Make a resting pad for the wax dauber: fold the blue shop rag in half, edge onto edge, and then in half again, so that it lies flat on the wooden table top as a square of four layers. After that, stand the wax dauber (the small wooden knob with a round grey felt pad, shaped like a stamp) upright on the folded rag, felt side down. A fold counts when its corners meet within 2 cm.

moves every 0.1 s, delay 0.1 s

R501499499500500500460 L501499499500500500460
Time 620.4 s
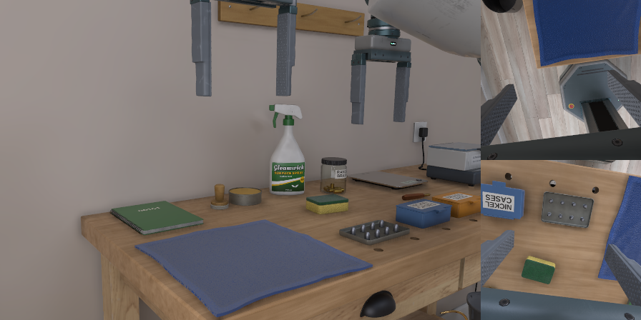C509 R569514487500600500418500442128e651465496 L497499409500600500582500558128e455435335

R499501495499505501460 L500501499499500499460
R495503488497512502460 L499503498498500498460
R492506482495518504460 L498506497496500497460
R490507478493522504460 L497509496495500497460
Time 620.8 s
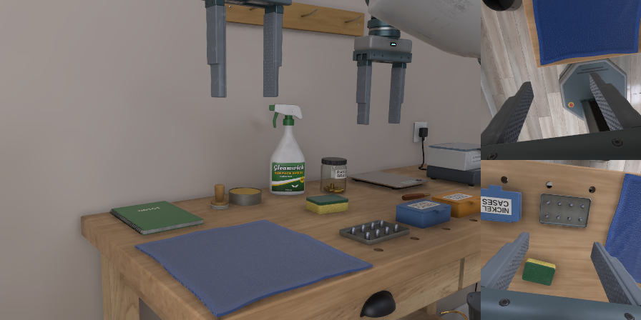C509 R568515485499600498415498448072e651465496 L497500409501600499582500558065e455435335

R489508477493524505483 L496511496495500497484
R489509476493524505500 L496513497495500497500
R489510476493524505500 L495514497495500496500
R489511476493524504500 L495515497495500496500
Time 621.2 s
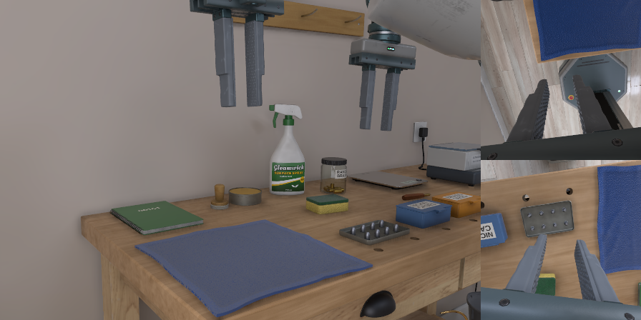C509 R564518478493599492405491471040e651468496 L495504408505600493582500558034e454438336

R488512476492524504500 L495517497494501496500
R488512477492524505500e503509501 L495518498495501497500
R488512477493524505500e503508501 L495519498495501497500
R489513477493524505500e504509501 L496519498495500497500
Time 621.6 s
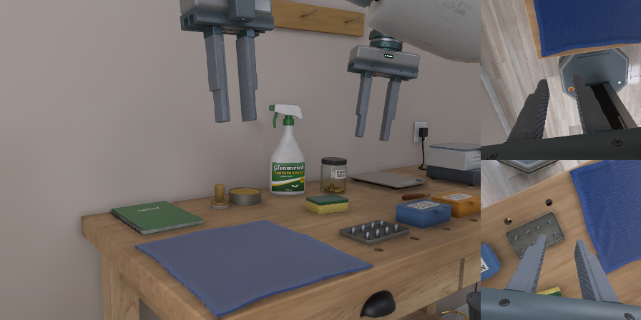C509 R560522471485598487401485498040e652470497 L493509407509599487582500557034e452442338

R489513477493524505500e503510501 L496520498495500496500
R488514477493524505500e502510501 L495522498495500496500
R488515478493525505500 L495523499495500496500
R488515478493524505500 L495523498495500497500
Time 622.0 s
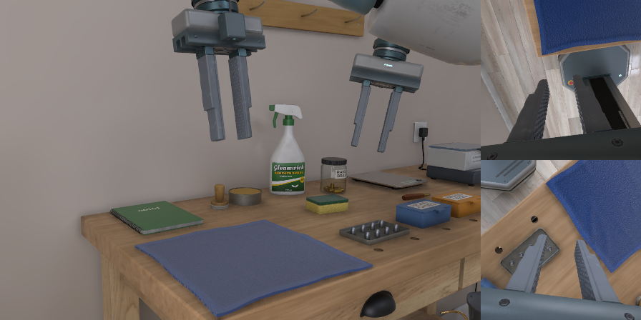C509 R557526464477596485405481525040e653473497 L492516407513597482582500557034e451446340

R489516478492524505500 L495523498495500497500
R489515479492524505500 L495523498495500497500
R490516479492524505500 L496524498495500497500
R490516480493524505500 L496525498495500496500e499514513
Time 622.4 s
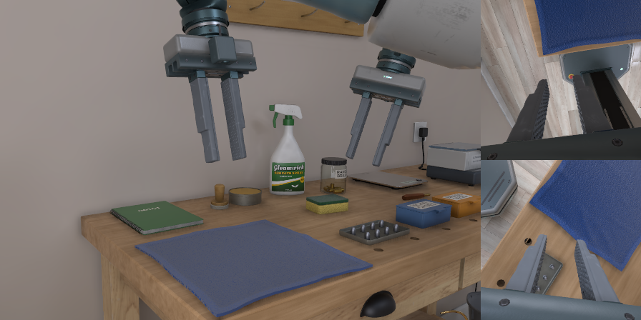C509 R553531458468594485416479551040e653476497 L490523407517596476582500557034e450451343

R490517480493524505500 L496525498495501496500
R490516481493524505500 L496525498495501496500
R491517482493524504500 L496524498495500497500
R491517482493524504500 L497525498495500497500
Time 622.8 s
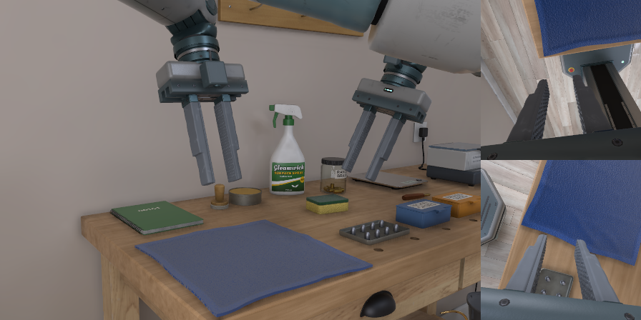C509 R549537452460591488434480572040e652481497 L488531406521593470582500557034e449455346

R492517483493524504500e491517500 L497524498495500497500e499513509
R492517484493525505500e490519500 L497525497495500497500e499518512
R493516485493525505500e490521499 L497524497495500497500e500517513
R494517486493524505500e489524499 L498524497494500497500
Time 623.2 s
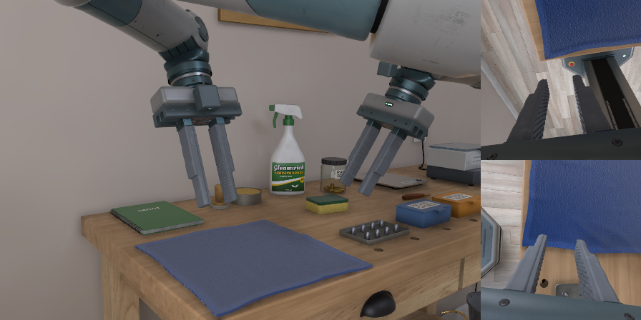C509 R546543447453588493456484588040e649486498 L487539406524591465582500557034e449460349

R494517487493524505500 L498523497495501496500
R495517488493524505500 L499523497495501496500
R495517489493524505500 L499521496495501496500
R496516490493525505500 L500521495495500497500
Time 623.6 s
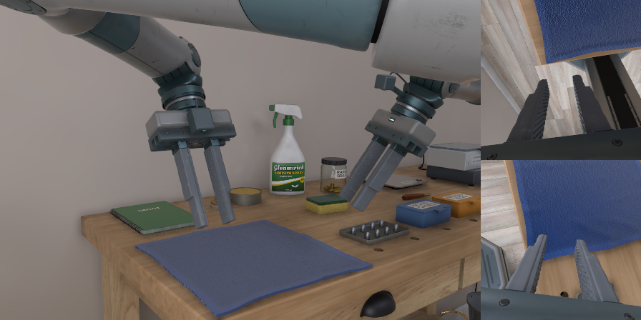C509 R544548443448585500481489598040e645494497 L486547405528587460583500556034e448466352

R497516491493524505500 L501520495495500497500
R498516492493525505500 L501519495495500497500
R499519492494521504500e488532493 L503521493495500497500
R499524492496515503500e491532492 L504525491
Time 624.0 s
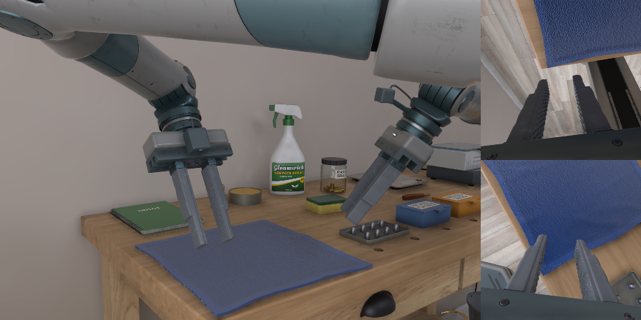C509 R543554440444583507508497600040e641504495 L486554404531584454583500556034e448471355

R500523493498509502500e496525494 L505522491
R501516495499504501500 L504515493
hold
hold
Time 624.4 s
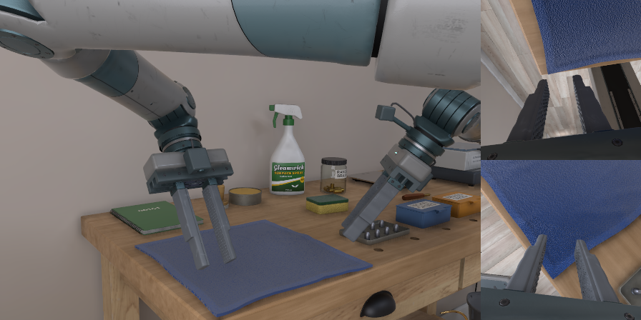C509 R543560439444582511519500598040e638513493 L487560402532582453583500556034e448475355

hold
L501499500
hold
hold
L502498500
R501498499
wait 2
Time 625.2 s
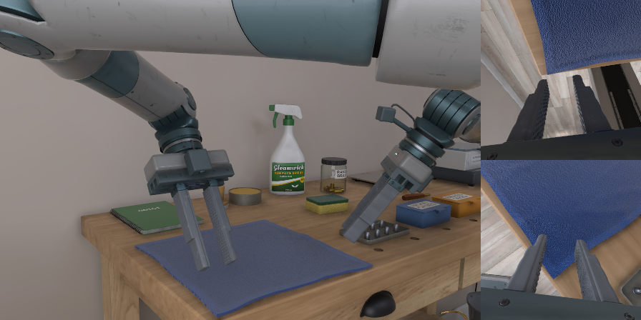C509 R543560439444582511519500598040e638513493 L487560402532582453583500556034e448475355

hold
R502513499 L506513491
R503526498 L511526484e498512496
R504533497 L513533480
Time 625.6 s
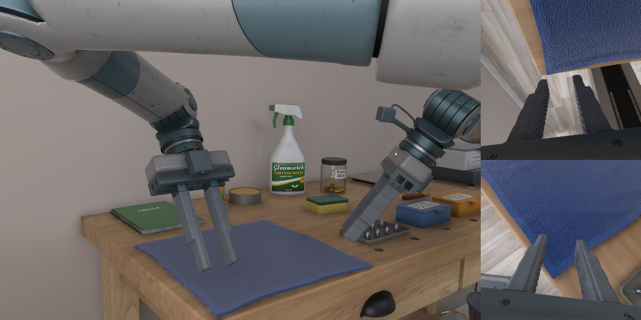C509 R543562439443582511519500598040e638514493 L488562401532582453583500556034e448475355

R503530497 L512529482500500499500
R503522499 L509522487
R502517499 L506516491
L503510495
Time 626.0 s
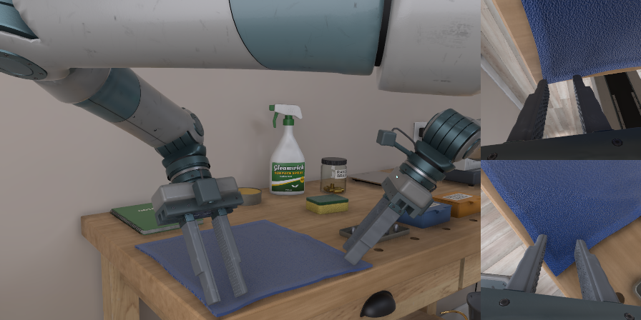C509 R544571438444582511519500598040e641521491 L491571395533582452583500556034e447480353

R501505499500500500500
hold
hold
R501502499499500499490 L503502500500501500491
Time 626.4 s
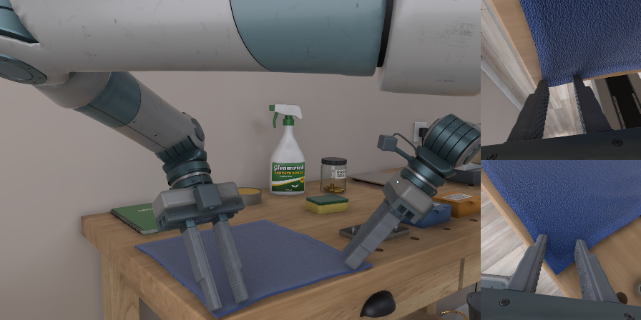C509 R544572438443581511519500598040e642523490 L492572395533582453583499556034e447481353

R501502499499500499490 L504502501500501501490
R501502499500500499490 L505502502500500501492
R501502499500500499490 L505502502500500501490
R501503499500500499490 L505502502500500500491
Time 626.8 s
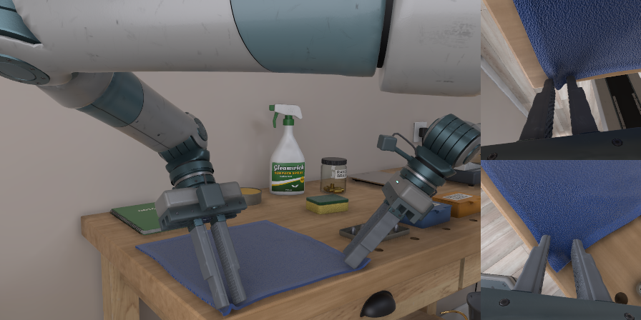C509 R544572438443582511519500598021e642523490 L493572396532582453583500556015e447481354

R501503500500500499490e500497501 L505502502500500500493
R501503500500500499490 L506503502
R502503500500500499495 L505503502
R502503500500500499494 L504503501
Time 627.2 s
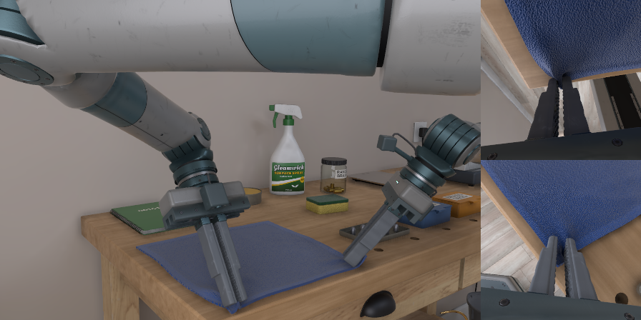C509 R544572438443582511519500598010e641522490 L494572396532582453583500556007e448481355

hold
hold
hold
R497490507499501499490 L497490506501500501500
R493477514 L492478513502500502500
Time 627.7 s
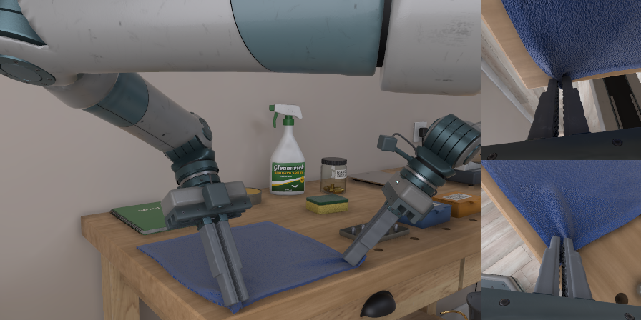C509 R544572438443581511518500598004e641522490 L494572397532582452583500556007e448482356

R485464526 L485465524503500503500e504477508
R479457534500501499500 L478457533504500503495
R474458542e498457512 L473458540504500503500
R471463547e498461509 L469463546505500503500
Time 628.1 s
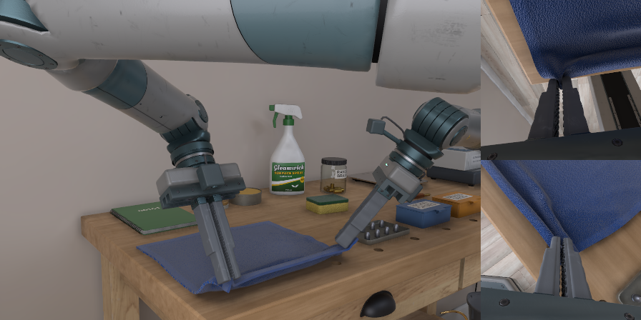C509 R540564444444582511519500598004e641515493 L491564403531584455583500556004e449476357

R469472553e501468507 L466473549504500504500
R467480556e498478504 L464481552504500504500
R466491558e496488502 L463492554504500504500
R466501558e494494501 L462502554505500504500
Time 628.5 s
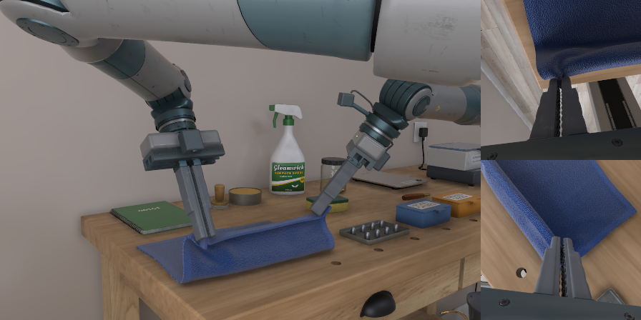C509 R530555459445583510520501598004e640504495 L480554418528587459583500556004e452471365

R468513554e491502499 L464514550505500504500
R472522549e489509497 L467523544505500505500
R478529540e489514496 L474529535505501505500
R485530530e492515496 L480530525
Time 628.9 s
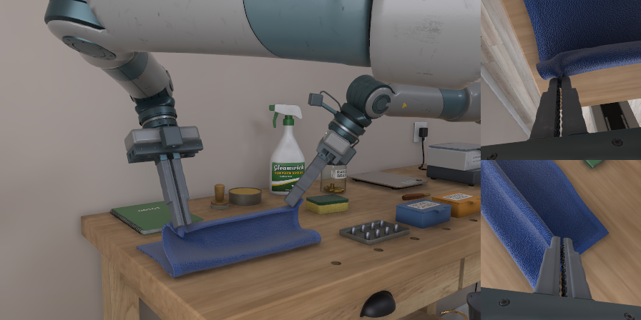C509 R519557477444582510519501598004e638503495 L469557435526589463583499556004e458475377

R493523518 L488523515503500503500
R498513509 L493513506
L497505500501500502500
R502502501
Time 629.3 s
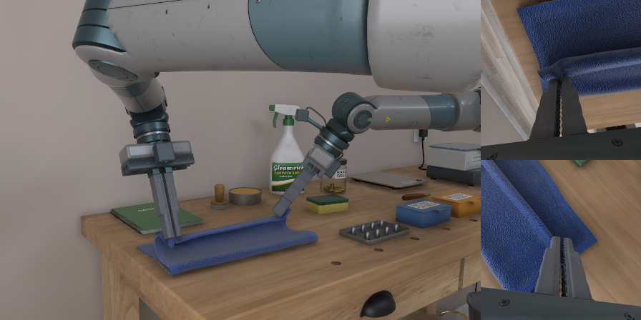C509 R515564484444582510520501598004e636506495 L464564442524591466583499556004e462480383

L499501497
hold
R501501503 L498501498498500500500
R499501506502500499500 L498500499495500499500
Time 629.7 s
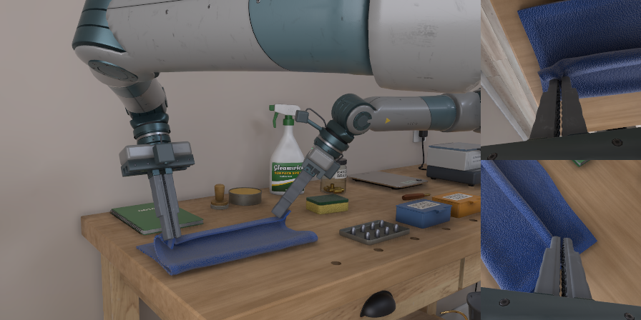C509 R515564484444582510520501598004e636506494 L464565442523591467583499556004e462480383

R494501512 L496501502
R489503520 L494504506499500501500
R487507524501500500500 L492508508502500503500
R488510524 L492512507504500504500
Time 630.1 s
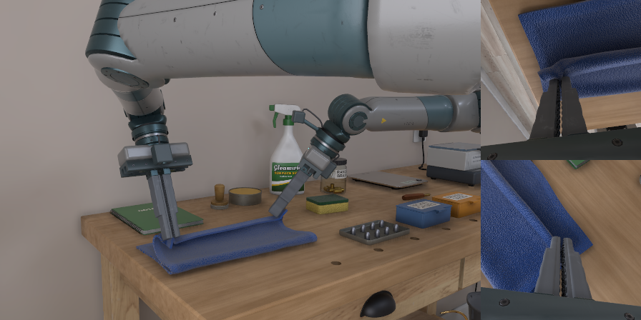C509 R512565487444582511519500598004e634506494 L463565444524590464583500556004e465482387

R494510520501500500526 L491512503503500504526
R502507517 L488508498503500503500
R506504516 L484505499504500504500
R503503517 L481503506508500505500
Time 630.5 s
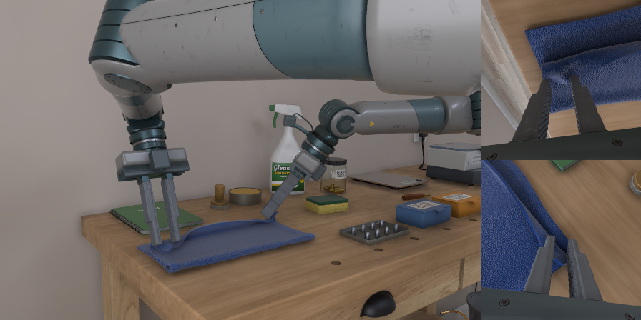C509 R509568494444582511519500598030e632507494 L460568446521592467583501556030e465483387

R498502521 L477503517511500508500
R492501526 L473503526514500510500
R488498527e490499498 L472500532514500510500e504497505
R486494526e482492499 L474496532514500510500
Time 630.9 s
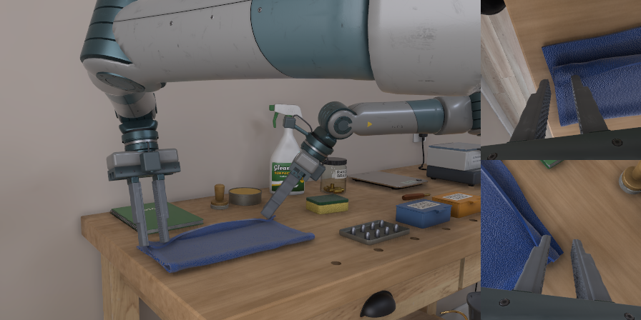C509 R509569501444582511519500598030e632507494 L454570450515596476583501556030e463483385

R488486519e484488500 L480487526512500508500
R493475512e488485501 L489476517
R504471500500500500515 L496468506504500503530
R519475489 L501468499501500501500
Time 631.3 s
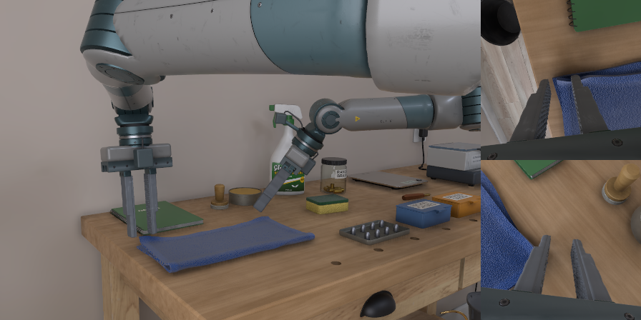C509 R505566508444582511519500598030e628504494 L446567459506599489583501556030e463480385

R532484480 L504471495499500499500
R539490476 L505473494498500498500
R535493479 L505478495
R523496485500500500500 L503485497498500499500
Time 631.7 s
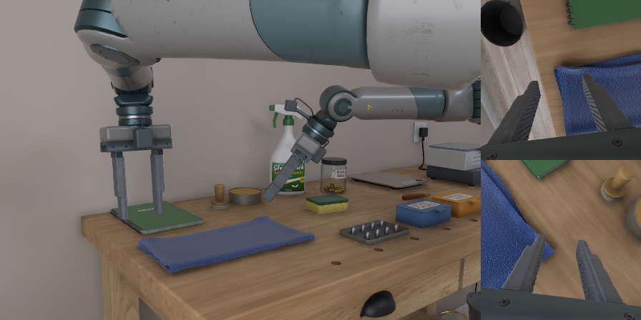C509 R513559504444582512519499598045e636501495 L447558458506599490583501556060e463475383

hold
hold
hold
R501499499 L501500498
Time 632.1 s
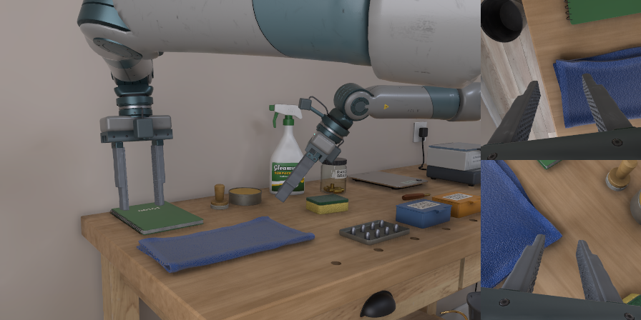C509 R518558500444582512519499598045e641501496 L447554458507599488583501556060e463473384

hold
hold
hold
R501498499
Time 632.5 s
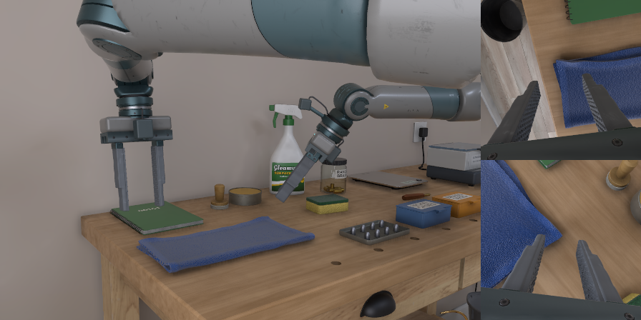C509 R518558500444582511519499598045e641501496 L447554458507599488583501556060e463473384

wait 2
R511495500 L517500505501500501476
R522491501 L535500511502500501500
R532487503 L553500517e510493511
R538485504 L563499520503501502500
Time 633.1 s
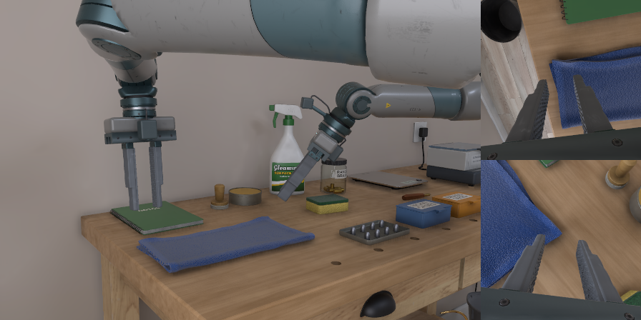C509 R520558500444582512519499598045e644501496 L451555459507599488583501556036e463473384

R540485504e536488501 L567499522
R541486504e537490499 L569498523503501502500
R541487503e537490498 L568498523503500501500
R541488503 L568498523503500501500
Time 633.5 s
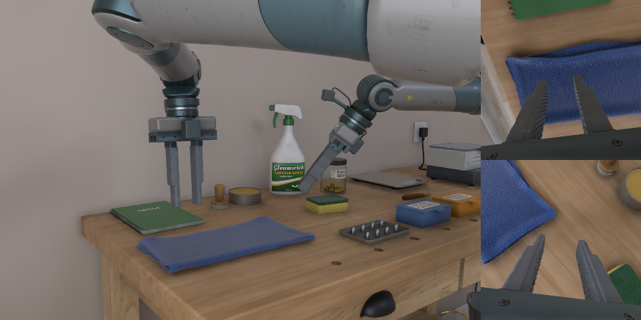C509 R533553502444582512519499598045e656498496 L471555466504599491583501555036e467470388

R542489504 L568498522503500501500
R544489504 L568499522504500501500e527496528
R547489505 L568500522504500502500
R551489505 L567502522504500502500
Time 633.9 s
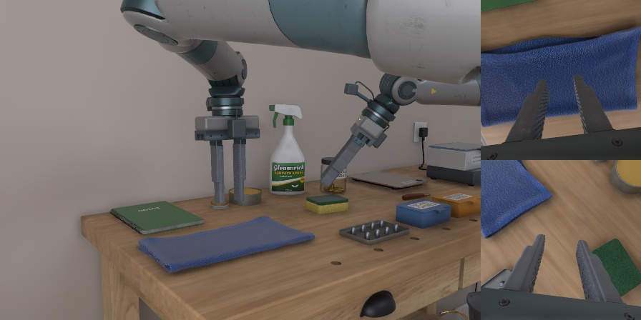C509 R546550503444582512519499598045e669495495 L492555474503600494583501555036e474468395

R554490505 L561506520504501502500
R556491505 L553510517504501501500
R552493504 L537513511
R544495503 L523514506502500500500
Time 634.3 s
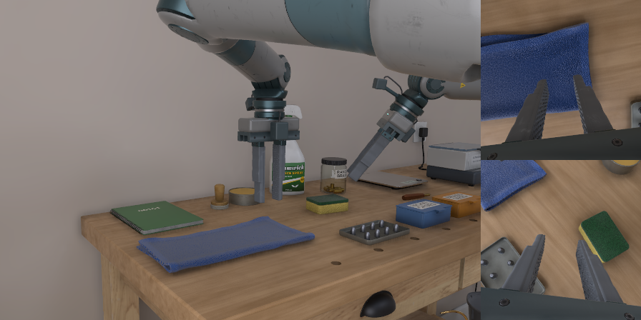C509 R562547505444582512519499598045e685493490 L512556481500600498584501555036e483467404

R529497501 L511510502
L504506500501500500500
hold
hold
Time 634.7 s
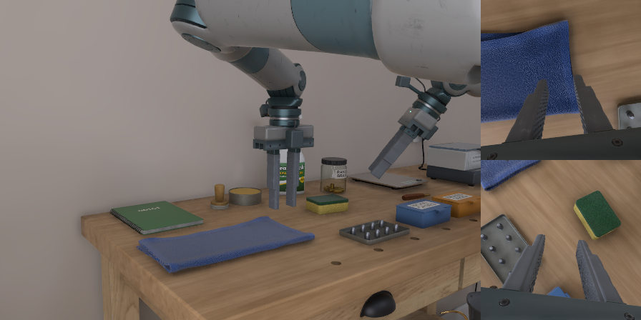C509 R574546506444582512519499598045e696492486 L518560482500600500584500555036e486470406

hold
hold
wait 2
R499499498 L499499497
R498499498
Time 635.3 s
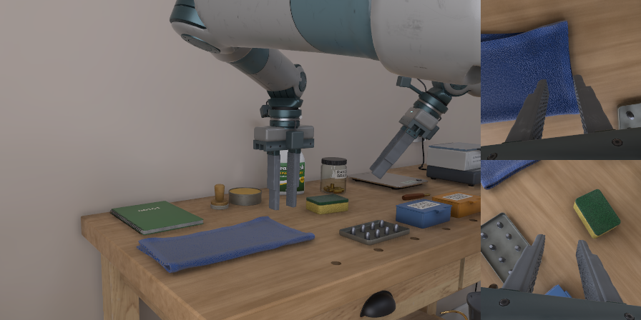C509 R574546507444582511519499598045e696492486 L518560482500600500584500555036e486470406

hold
hold
hold
hold
L499512498e503506503
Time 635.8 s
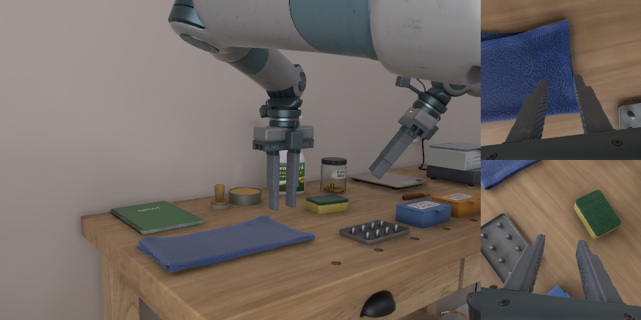C509 R574546506444582511519499598045e696492486 L518560482500600500584500555036e486469406

L497525498
L497534498
R500499499 L498532499
L499526499
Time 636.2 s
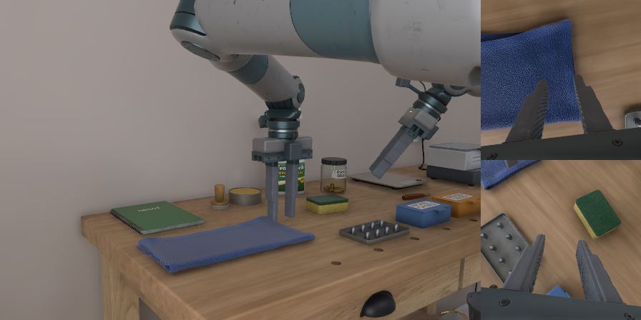C509 R574546506444582511519499598045e696492486 L517567482500600500584500555036e486472407

L500519499
L500511498
hold
hold
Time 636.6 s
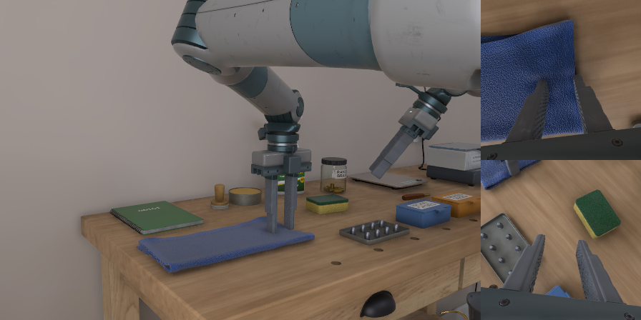C509 R574546506444582511519499598045e696492486 L517573482500600500584500555036e486477407

hold
L499503497500500500490
L498503496500500500490
L496503495500500500490
L495503495500500500490
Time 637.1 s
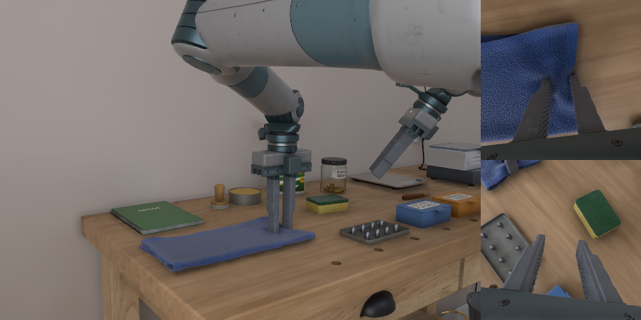C509 R574546506444582511519499598045e696492486 L517573482500600500584500555026e486477407

L494503494500500500490
L494503494500500500492
L493503494500500500492
L494503494500500500495
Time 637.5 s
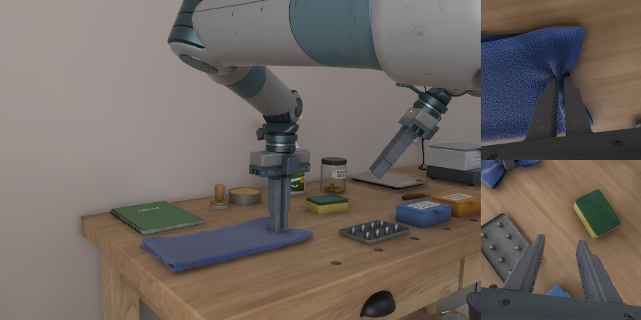C509 R574546506444582511519499598045e696492486 L516573481500600501584500555010e485477406

L495503495499500500495
hold
hold
hold
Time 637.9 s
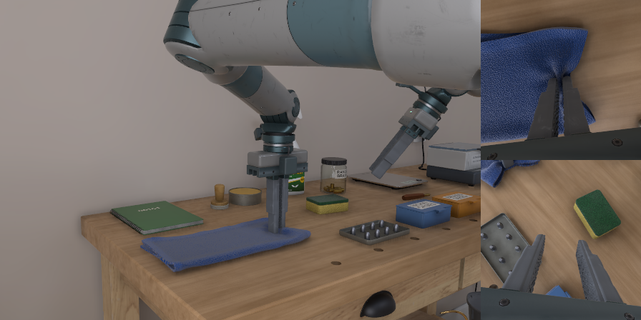C509 R574546506444582511519499598045e695492486 L515573480500600500584500555007e484477406

L492491494502500497500
L486480490504500494500e477490479
L478468484507499490500e462486464
L473460480509499487500e456486456
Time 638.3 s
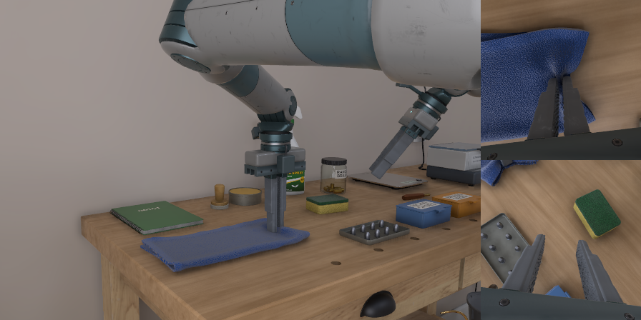C509 R574546507444582511519500598045e695492486 L513572479502600501584497555007e481476403

L468459476509500486500
L464462474510500485500
R500499499 L461470472510500485500
L458476471510500485500
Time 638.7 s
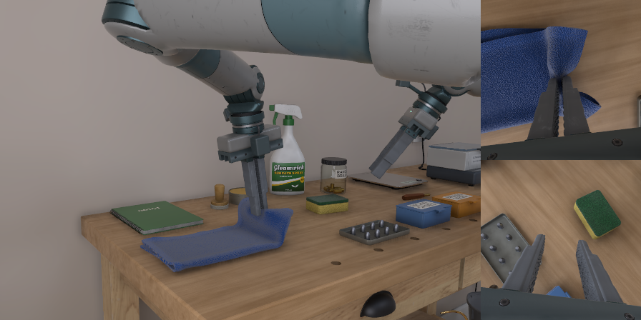C509 R574546506444582511519499598045e696492486 L504560473516598511582480554007e466472387

L455483469509500485500e463517438
L454489468509500485500e468519439
L454496468510500485500
L455504468510500485500
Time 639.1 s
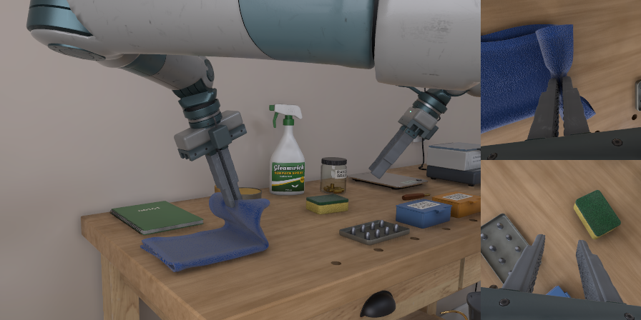C509 R574546507444582511519500598045e696492486 L490553464532593521577462551007e453476367

L456513470510500485500
L458520471510500485500
L464525475510500485500
R501499499 L470528479510500487500
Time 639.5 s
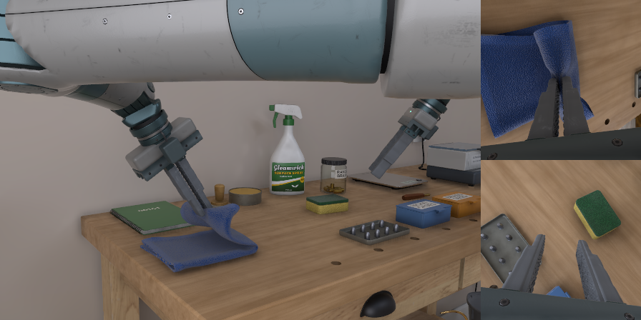C509 R574546506444582511519499598045e696492486 L476556455546583530570445546007e446486350

L478527484508500489500
L485524488506500491500e501526491
Re498497501 L491515493504500494500
L496507496502500497524
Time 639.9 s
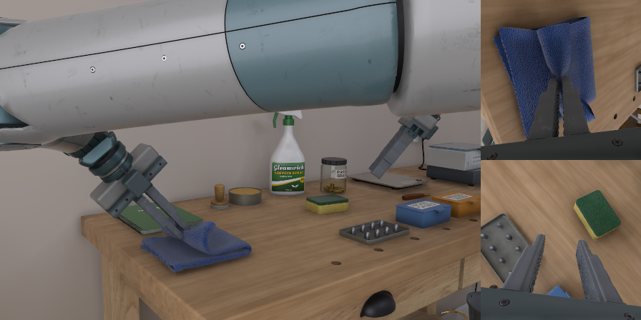C509 R574546506444582511519499598045e696492486 L468565449557573537561432540006e445497342

L499500498
L500495498
L498490497
L495485495500500501530
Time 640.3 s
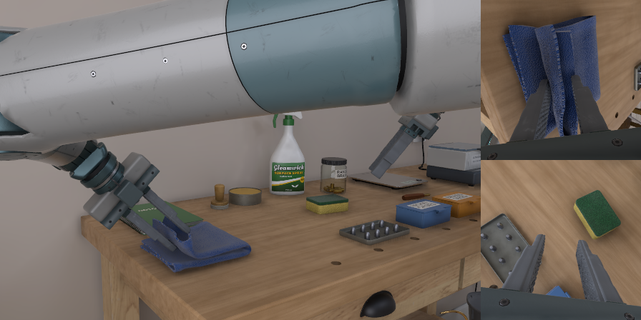C509 R574546506444582511519499598045e696491486 L467567449559571538559430539030e445498342

L490479492497500505500
L485473489494500510511
L481469486490500515500
L478468484488500517500
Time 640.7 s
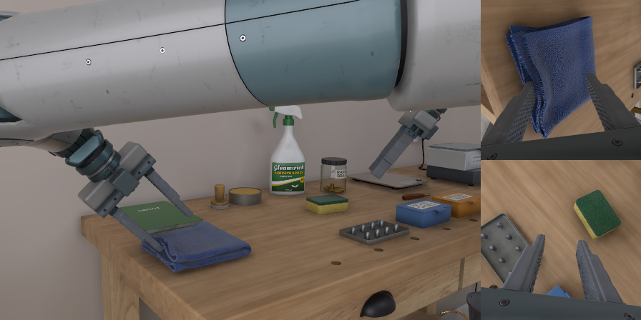C509 R574546506444582511519499598045e696491486 L464561447556574537562433541071e445494340

L483476488491500514500
R500499499 L489485492
hold
L499498498499500501500
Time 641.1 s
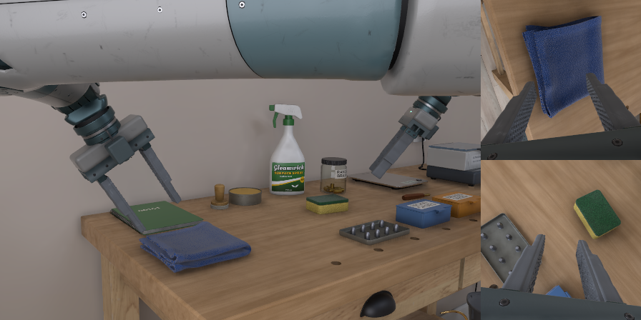C509 R574546506444582511519499598045e696491486 L458553443543585529571448547071e444484340

hold
hold
L507498516502499504490
L513497534504498509500
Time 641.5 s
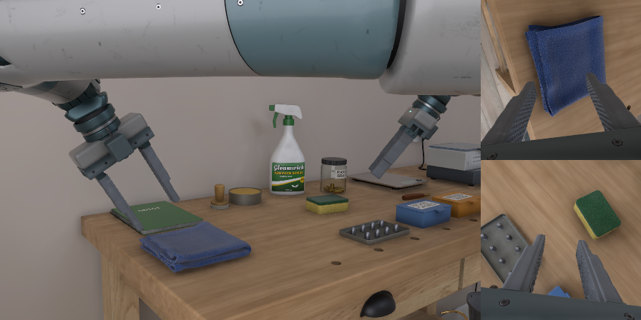C509 R573546506444582511519499598045e696491486 L458553443543586528572449547071e444484340

Re498502501 L520495553506496513500e509488538
L523495562506495516500
L525494566507495517500
L526494567507495517500
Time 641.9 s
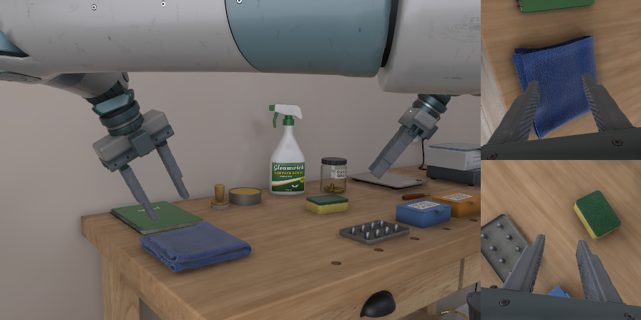C509 R573546506444582511519499598045e696491486 L462552456532589533576455548061e446481349

L525494567508495517500
L526495567508495518500e527484559
L526496567508495518500e532484562
L526497567508495518500e537485564
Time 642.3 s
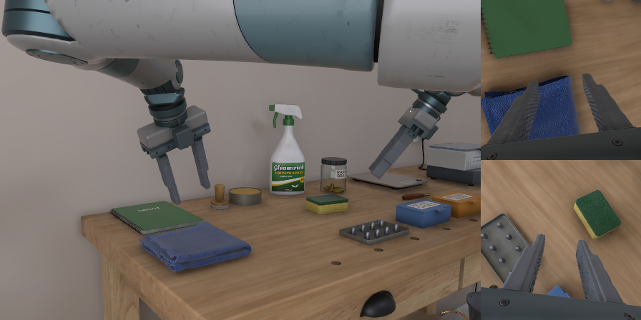C509 R574546506444582511519499598045e696491486 L470551477513590541580466549061e452476366

L526498567508495519500
L525499567508495520500
L523500566509494521500
L522502564509494521500
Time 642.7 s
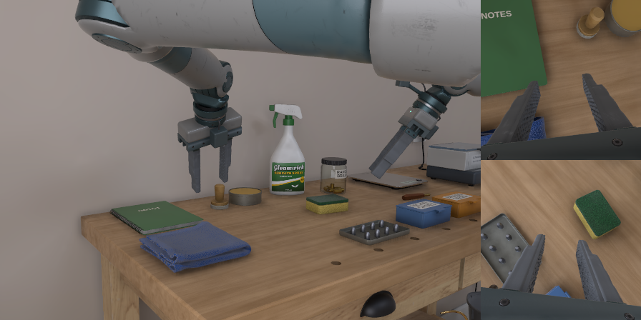C509 R574546507444582511519499598045e696491486 L478551499493587548583479551061e464471385

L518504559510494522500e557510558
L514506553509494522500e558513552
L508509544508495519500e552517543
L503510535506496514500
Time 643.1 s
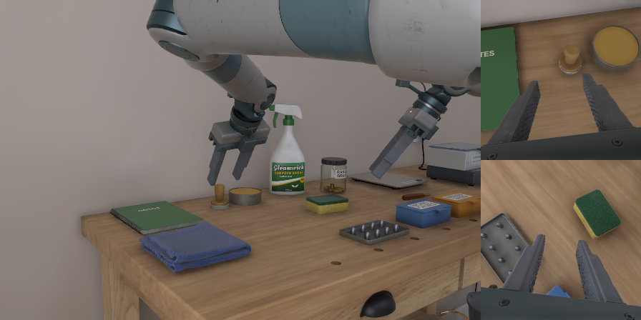C509 R574546507444582511519499598045e696491486 L485552519471579555583493555061e481473403

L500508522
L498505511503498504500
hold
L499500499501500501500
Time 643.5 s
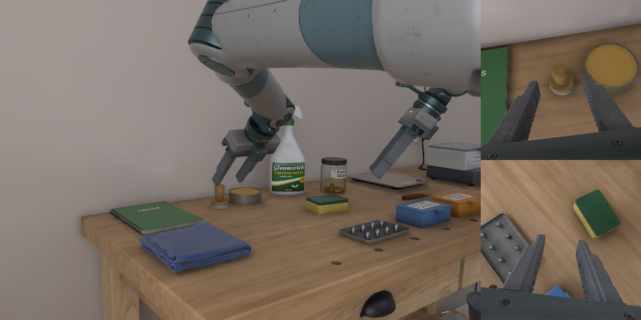C509 R574546507444582511519499598045e696491486 L486555528460572557582500557061e492478411

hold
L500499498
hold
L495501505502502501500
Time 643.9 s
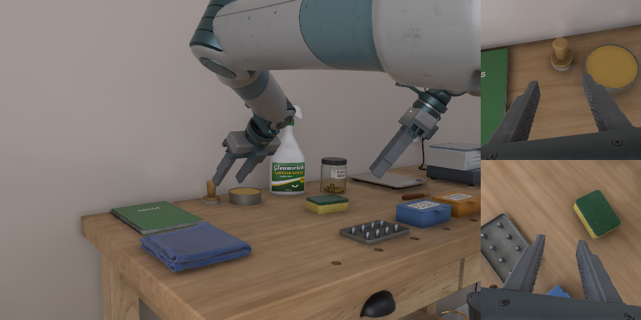C509 R574546507444582511519499598045e696491486 L486555529459571558582500557061e492478412

L487504516505507503500
L480508526508512504500
L477512532510516505500
L477513534511517506500e506535503
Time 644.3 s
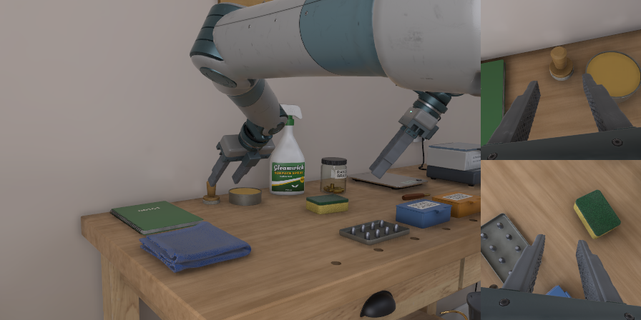C509 R574546506444582511519499598045e696491486 L482557534462567564586500551061e492481412

L479515533511516506500e513538507
L483514529509512505500
L488513524506508503500
L492509517
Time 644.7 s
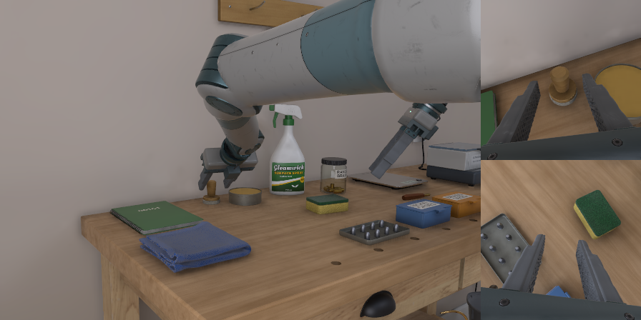C509 R574546507444582511519499598045e696491486 L476562545470558576593500537061e494492413

hold
L498500503
L500499499
hold
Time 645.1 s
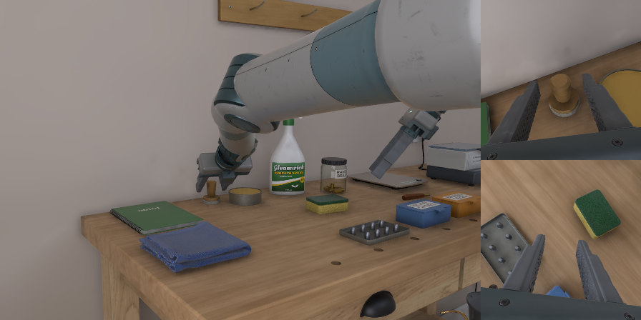C509 R574546507444582511519499598045e696491486 L474564549471556577594500535061e500498415

hold
hold
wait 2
L501498495
L501498494
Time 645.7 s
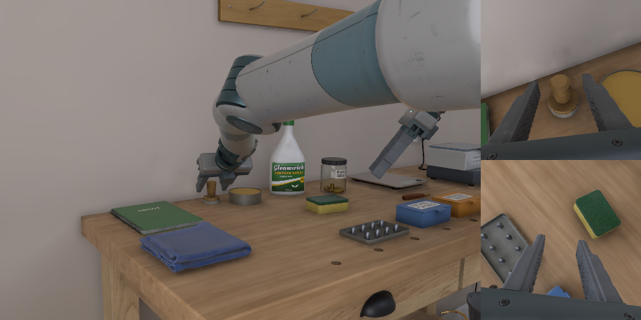C509 R574546507444582511519499598045e696491486 L474564549471556577594500535061e501499416

L501498494
hold
hold
hold
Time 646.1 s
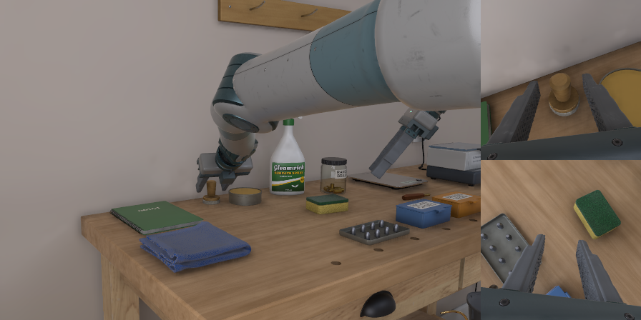C509 R574546506444582511519499598045e696491486 L474564548471556577594500535061e500498415

L501498497501500500460
L501498497501500500460
L501498496500500500479
L501499496500500500500
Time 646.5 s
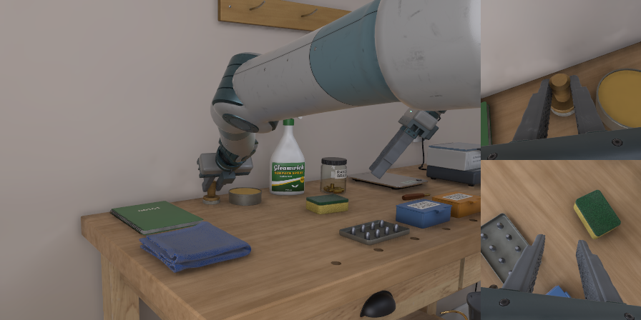C509 R574546507444582511519499598045e696491486 L474564549471556578594500535026e500498415

hold
hold
L501499497500500500504
hold
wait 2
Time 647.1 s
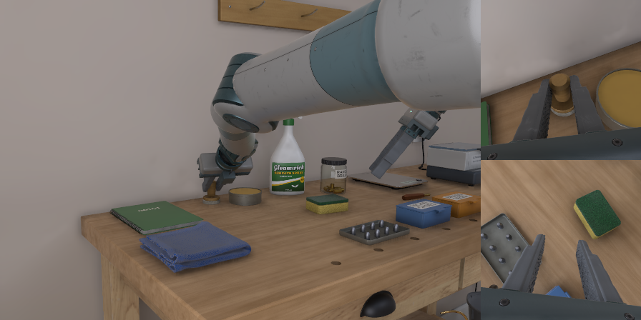C509 R574546506444582511519499598045e696491486 L474564548471556578594500535026e500498415

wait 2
L500488488
L499477479
L497468463
L496468450
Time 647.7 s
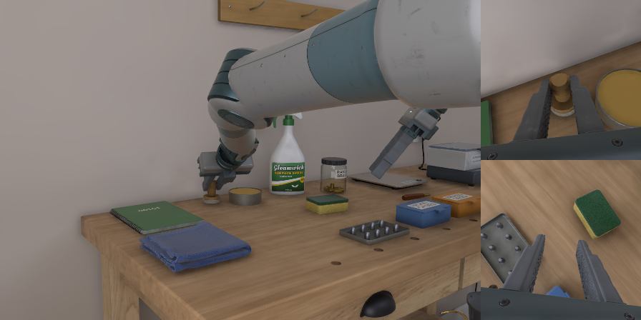C509 R574546507444582511519500598045e696491486 L474562547471556578594501535026e496495414

Re497501501 L495472440e442463456
L495476436e446469454
L495481434e450476451
L495486433e454481449
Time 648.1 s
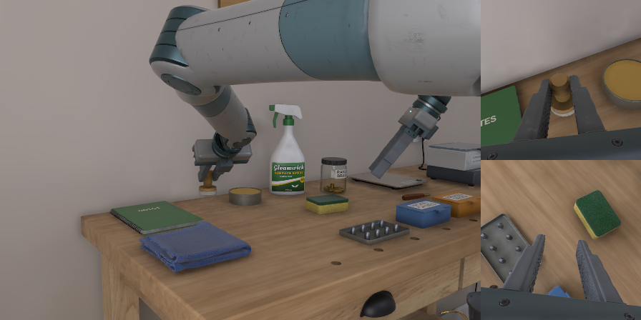C509 R574546506444582511519499598045e696491486 L473553531471556578594501535026e477483401

L494488432e458485449
L494491431e462488449
L494494431e465492448
L494496431e468497448
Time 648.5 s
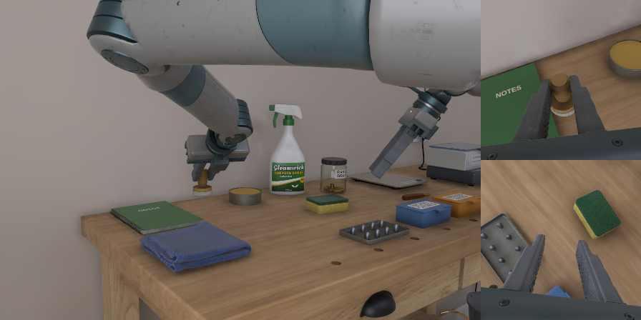C509 R574546507444582511519500598045e696491486 L471549511471556578594500535026e463477384

L494499432e471499448
L494500432e474501448
L494503432e475503445
L494505432e478505445
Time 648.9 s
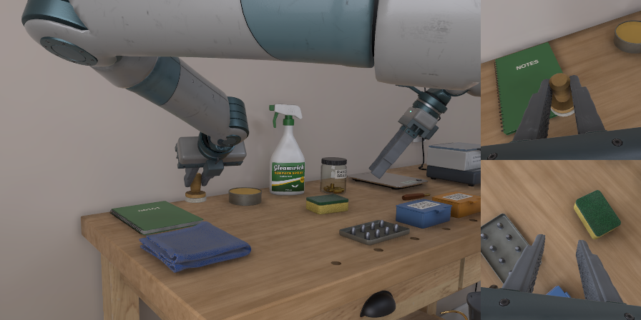C509 R574546506444582511519500598045e696491486 L469548490471556578594500535026e453476368

L494509433e481508446
L494513436e484511448
L495516443e487515452
L496519452e490516460
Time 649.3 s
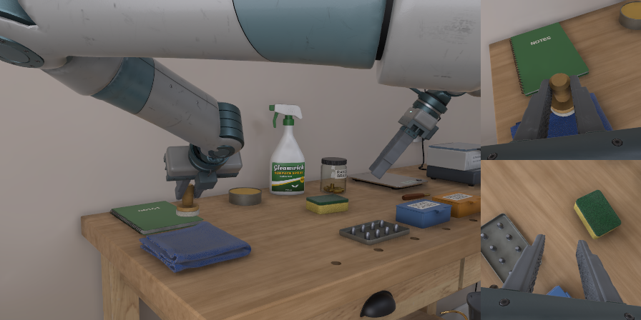C509 R574546506444582511519500598045e696491486 L467551469471556578594500535026e446478350

L497521465e494518473
L498521477e497515484
L499517488
L500511494
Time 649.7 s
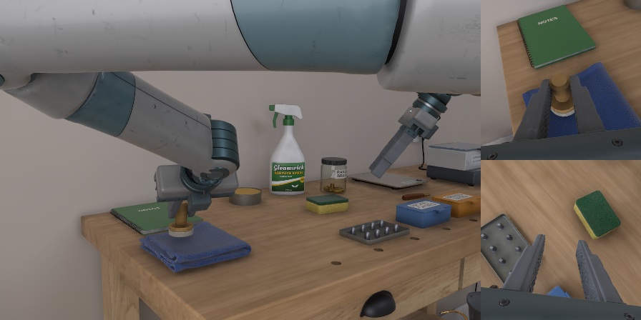C509 R574546506444582511519499598045e696491486 L466557456471556578594500535026e444483339

L501505498
hold
hold
hold
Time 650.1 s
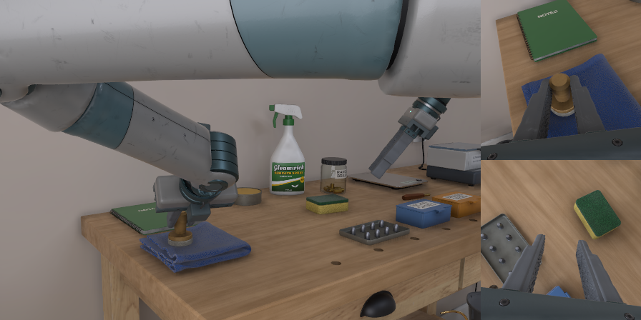C509 R574546506444582511519499598045e696491486 L466560455471556578594500535026e444485338

L500500499500500500534
L500499499
hold
hold
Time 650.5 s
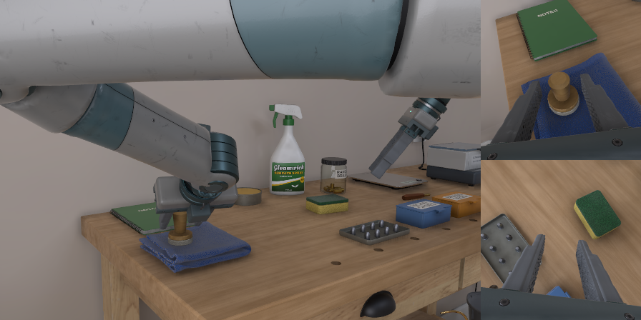C509 R574546506444582511519499598045e696491486 L466560455471556578594500535060e444485338

L500497499
L500493499
L500486499
L501473499
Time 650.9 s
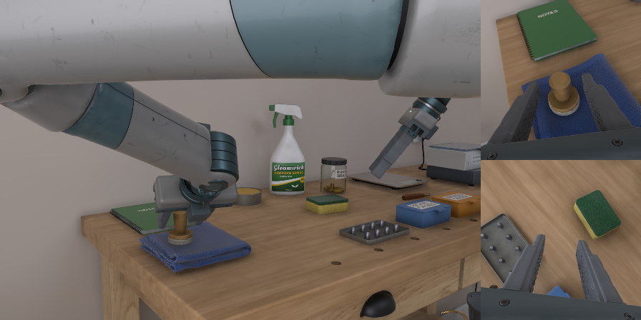C509 R574546506444582511519499598045e696491486 L466560455471556578594500535060e444485338

L501460498e500473495
L501448495e501465492
L503443491e501461487
L505445485e501464481
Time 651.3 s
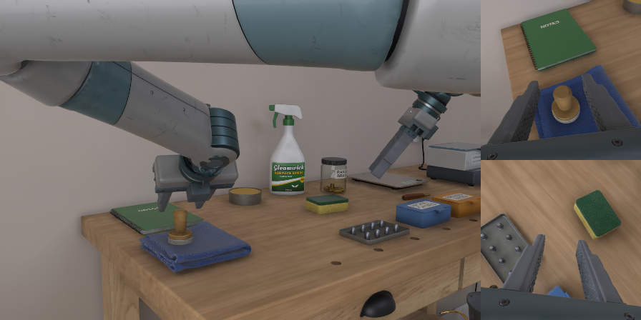C509 R574546506444582511519499598045e696491486 L466550455471556578594500535060e444478336

L507453481e501471479
L506468483
hold
hold
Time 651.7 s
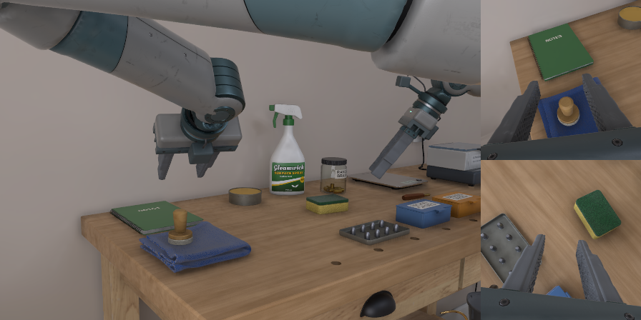C509 R574546506444582511519499598045e696491486 L467534450471556578594500535060e444468330

hold
hold
hold
hold
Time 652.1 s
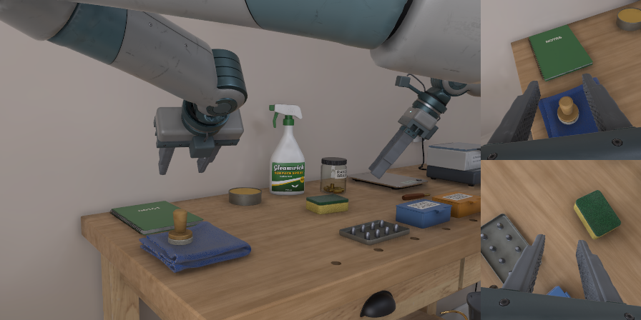C509 R574546506444582511519499598045e696491486 L468533449471556578594500535060e444467329

hold
L500499501
hold
hold
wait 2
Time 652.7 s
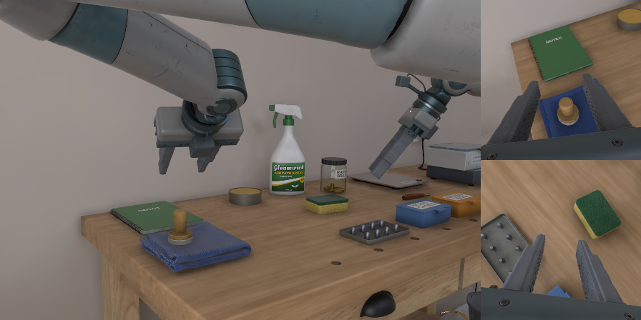C509 R574546506444582511519499598045e696491486 L468533450471556578594500535060e444467330

hold
hold
hold
hold
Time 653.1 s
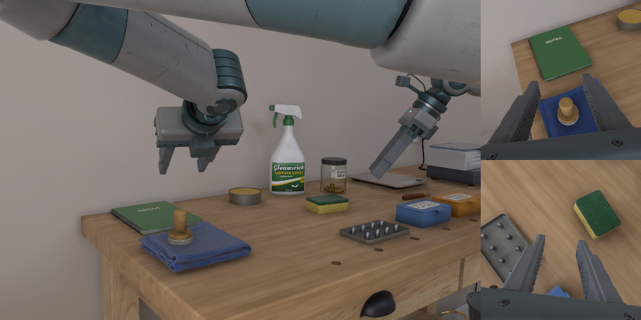C509 R574546506444582511519499598045e696491486 L468533450471556578594500535060e444467330

hold
hold
hold
hold
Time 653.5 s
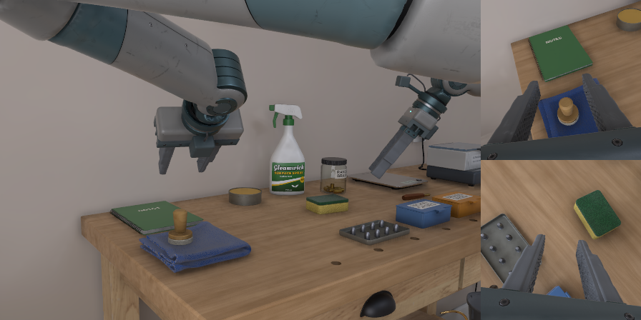C509 R574546506444582511519499598045e696491486 L468533450471556578594500535060e444467330

done
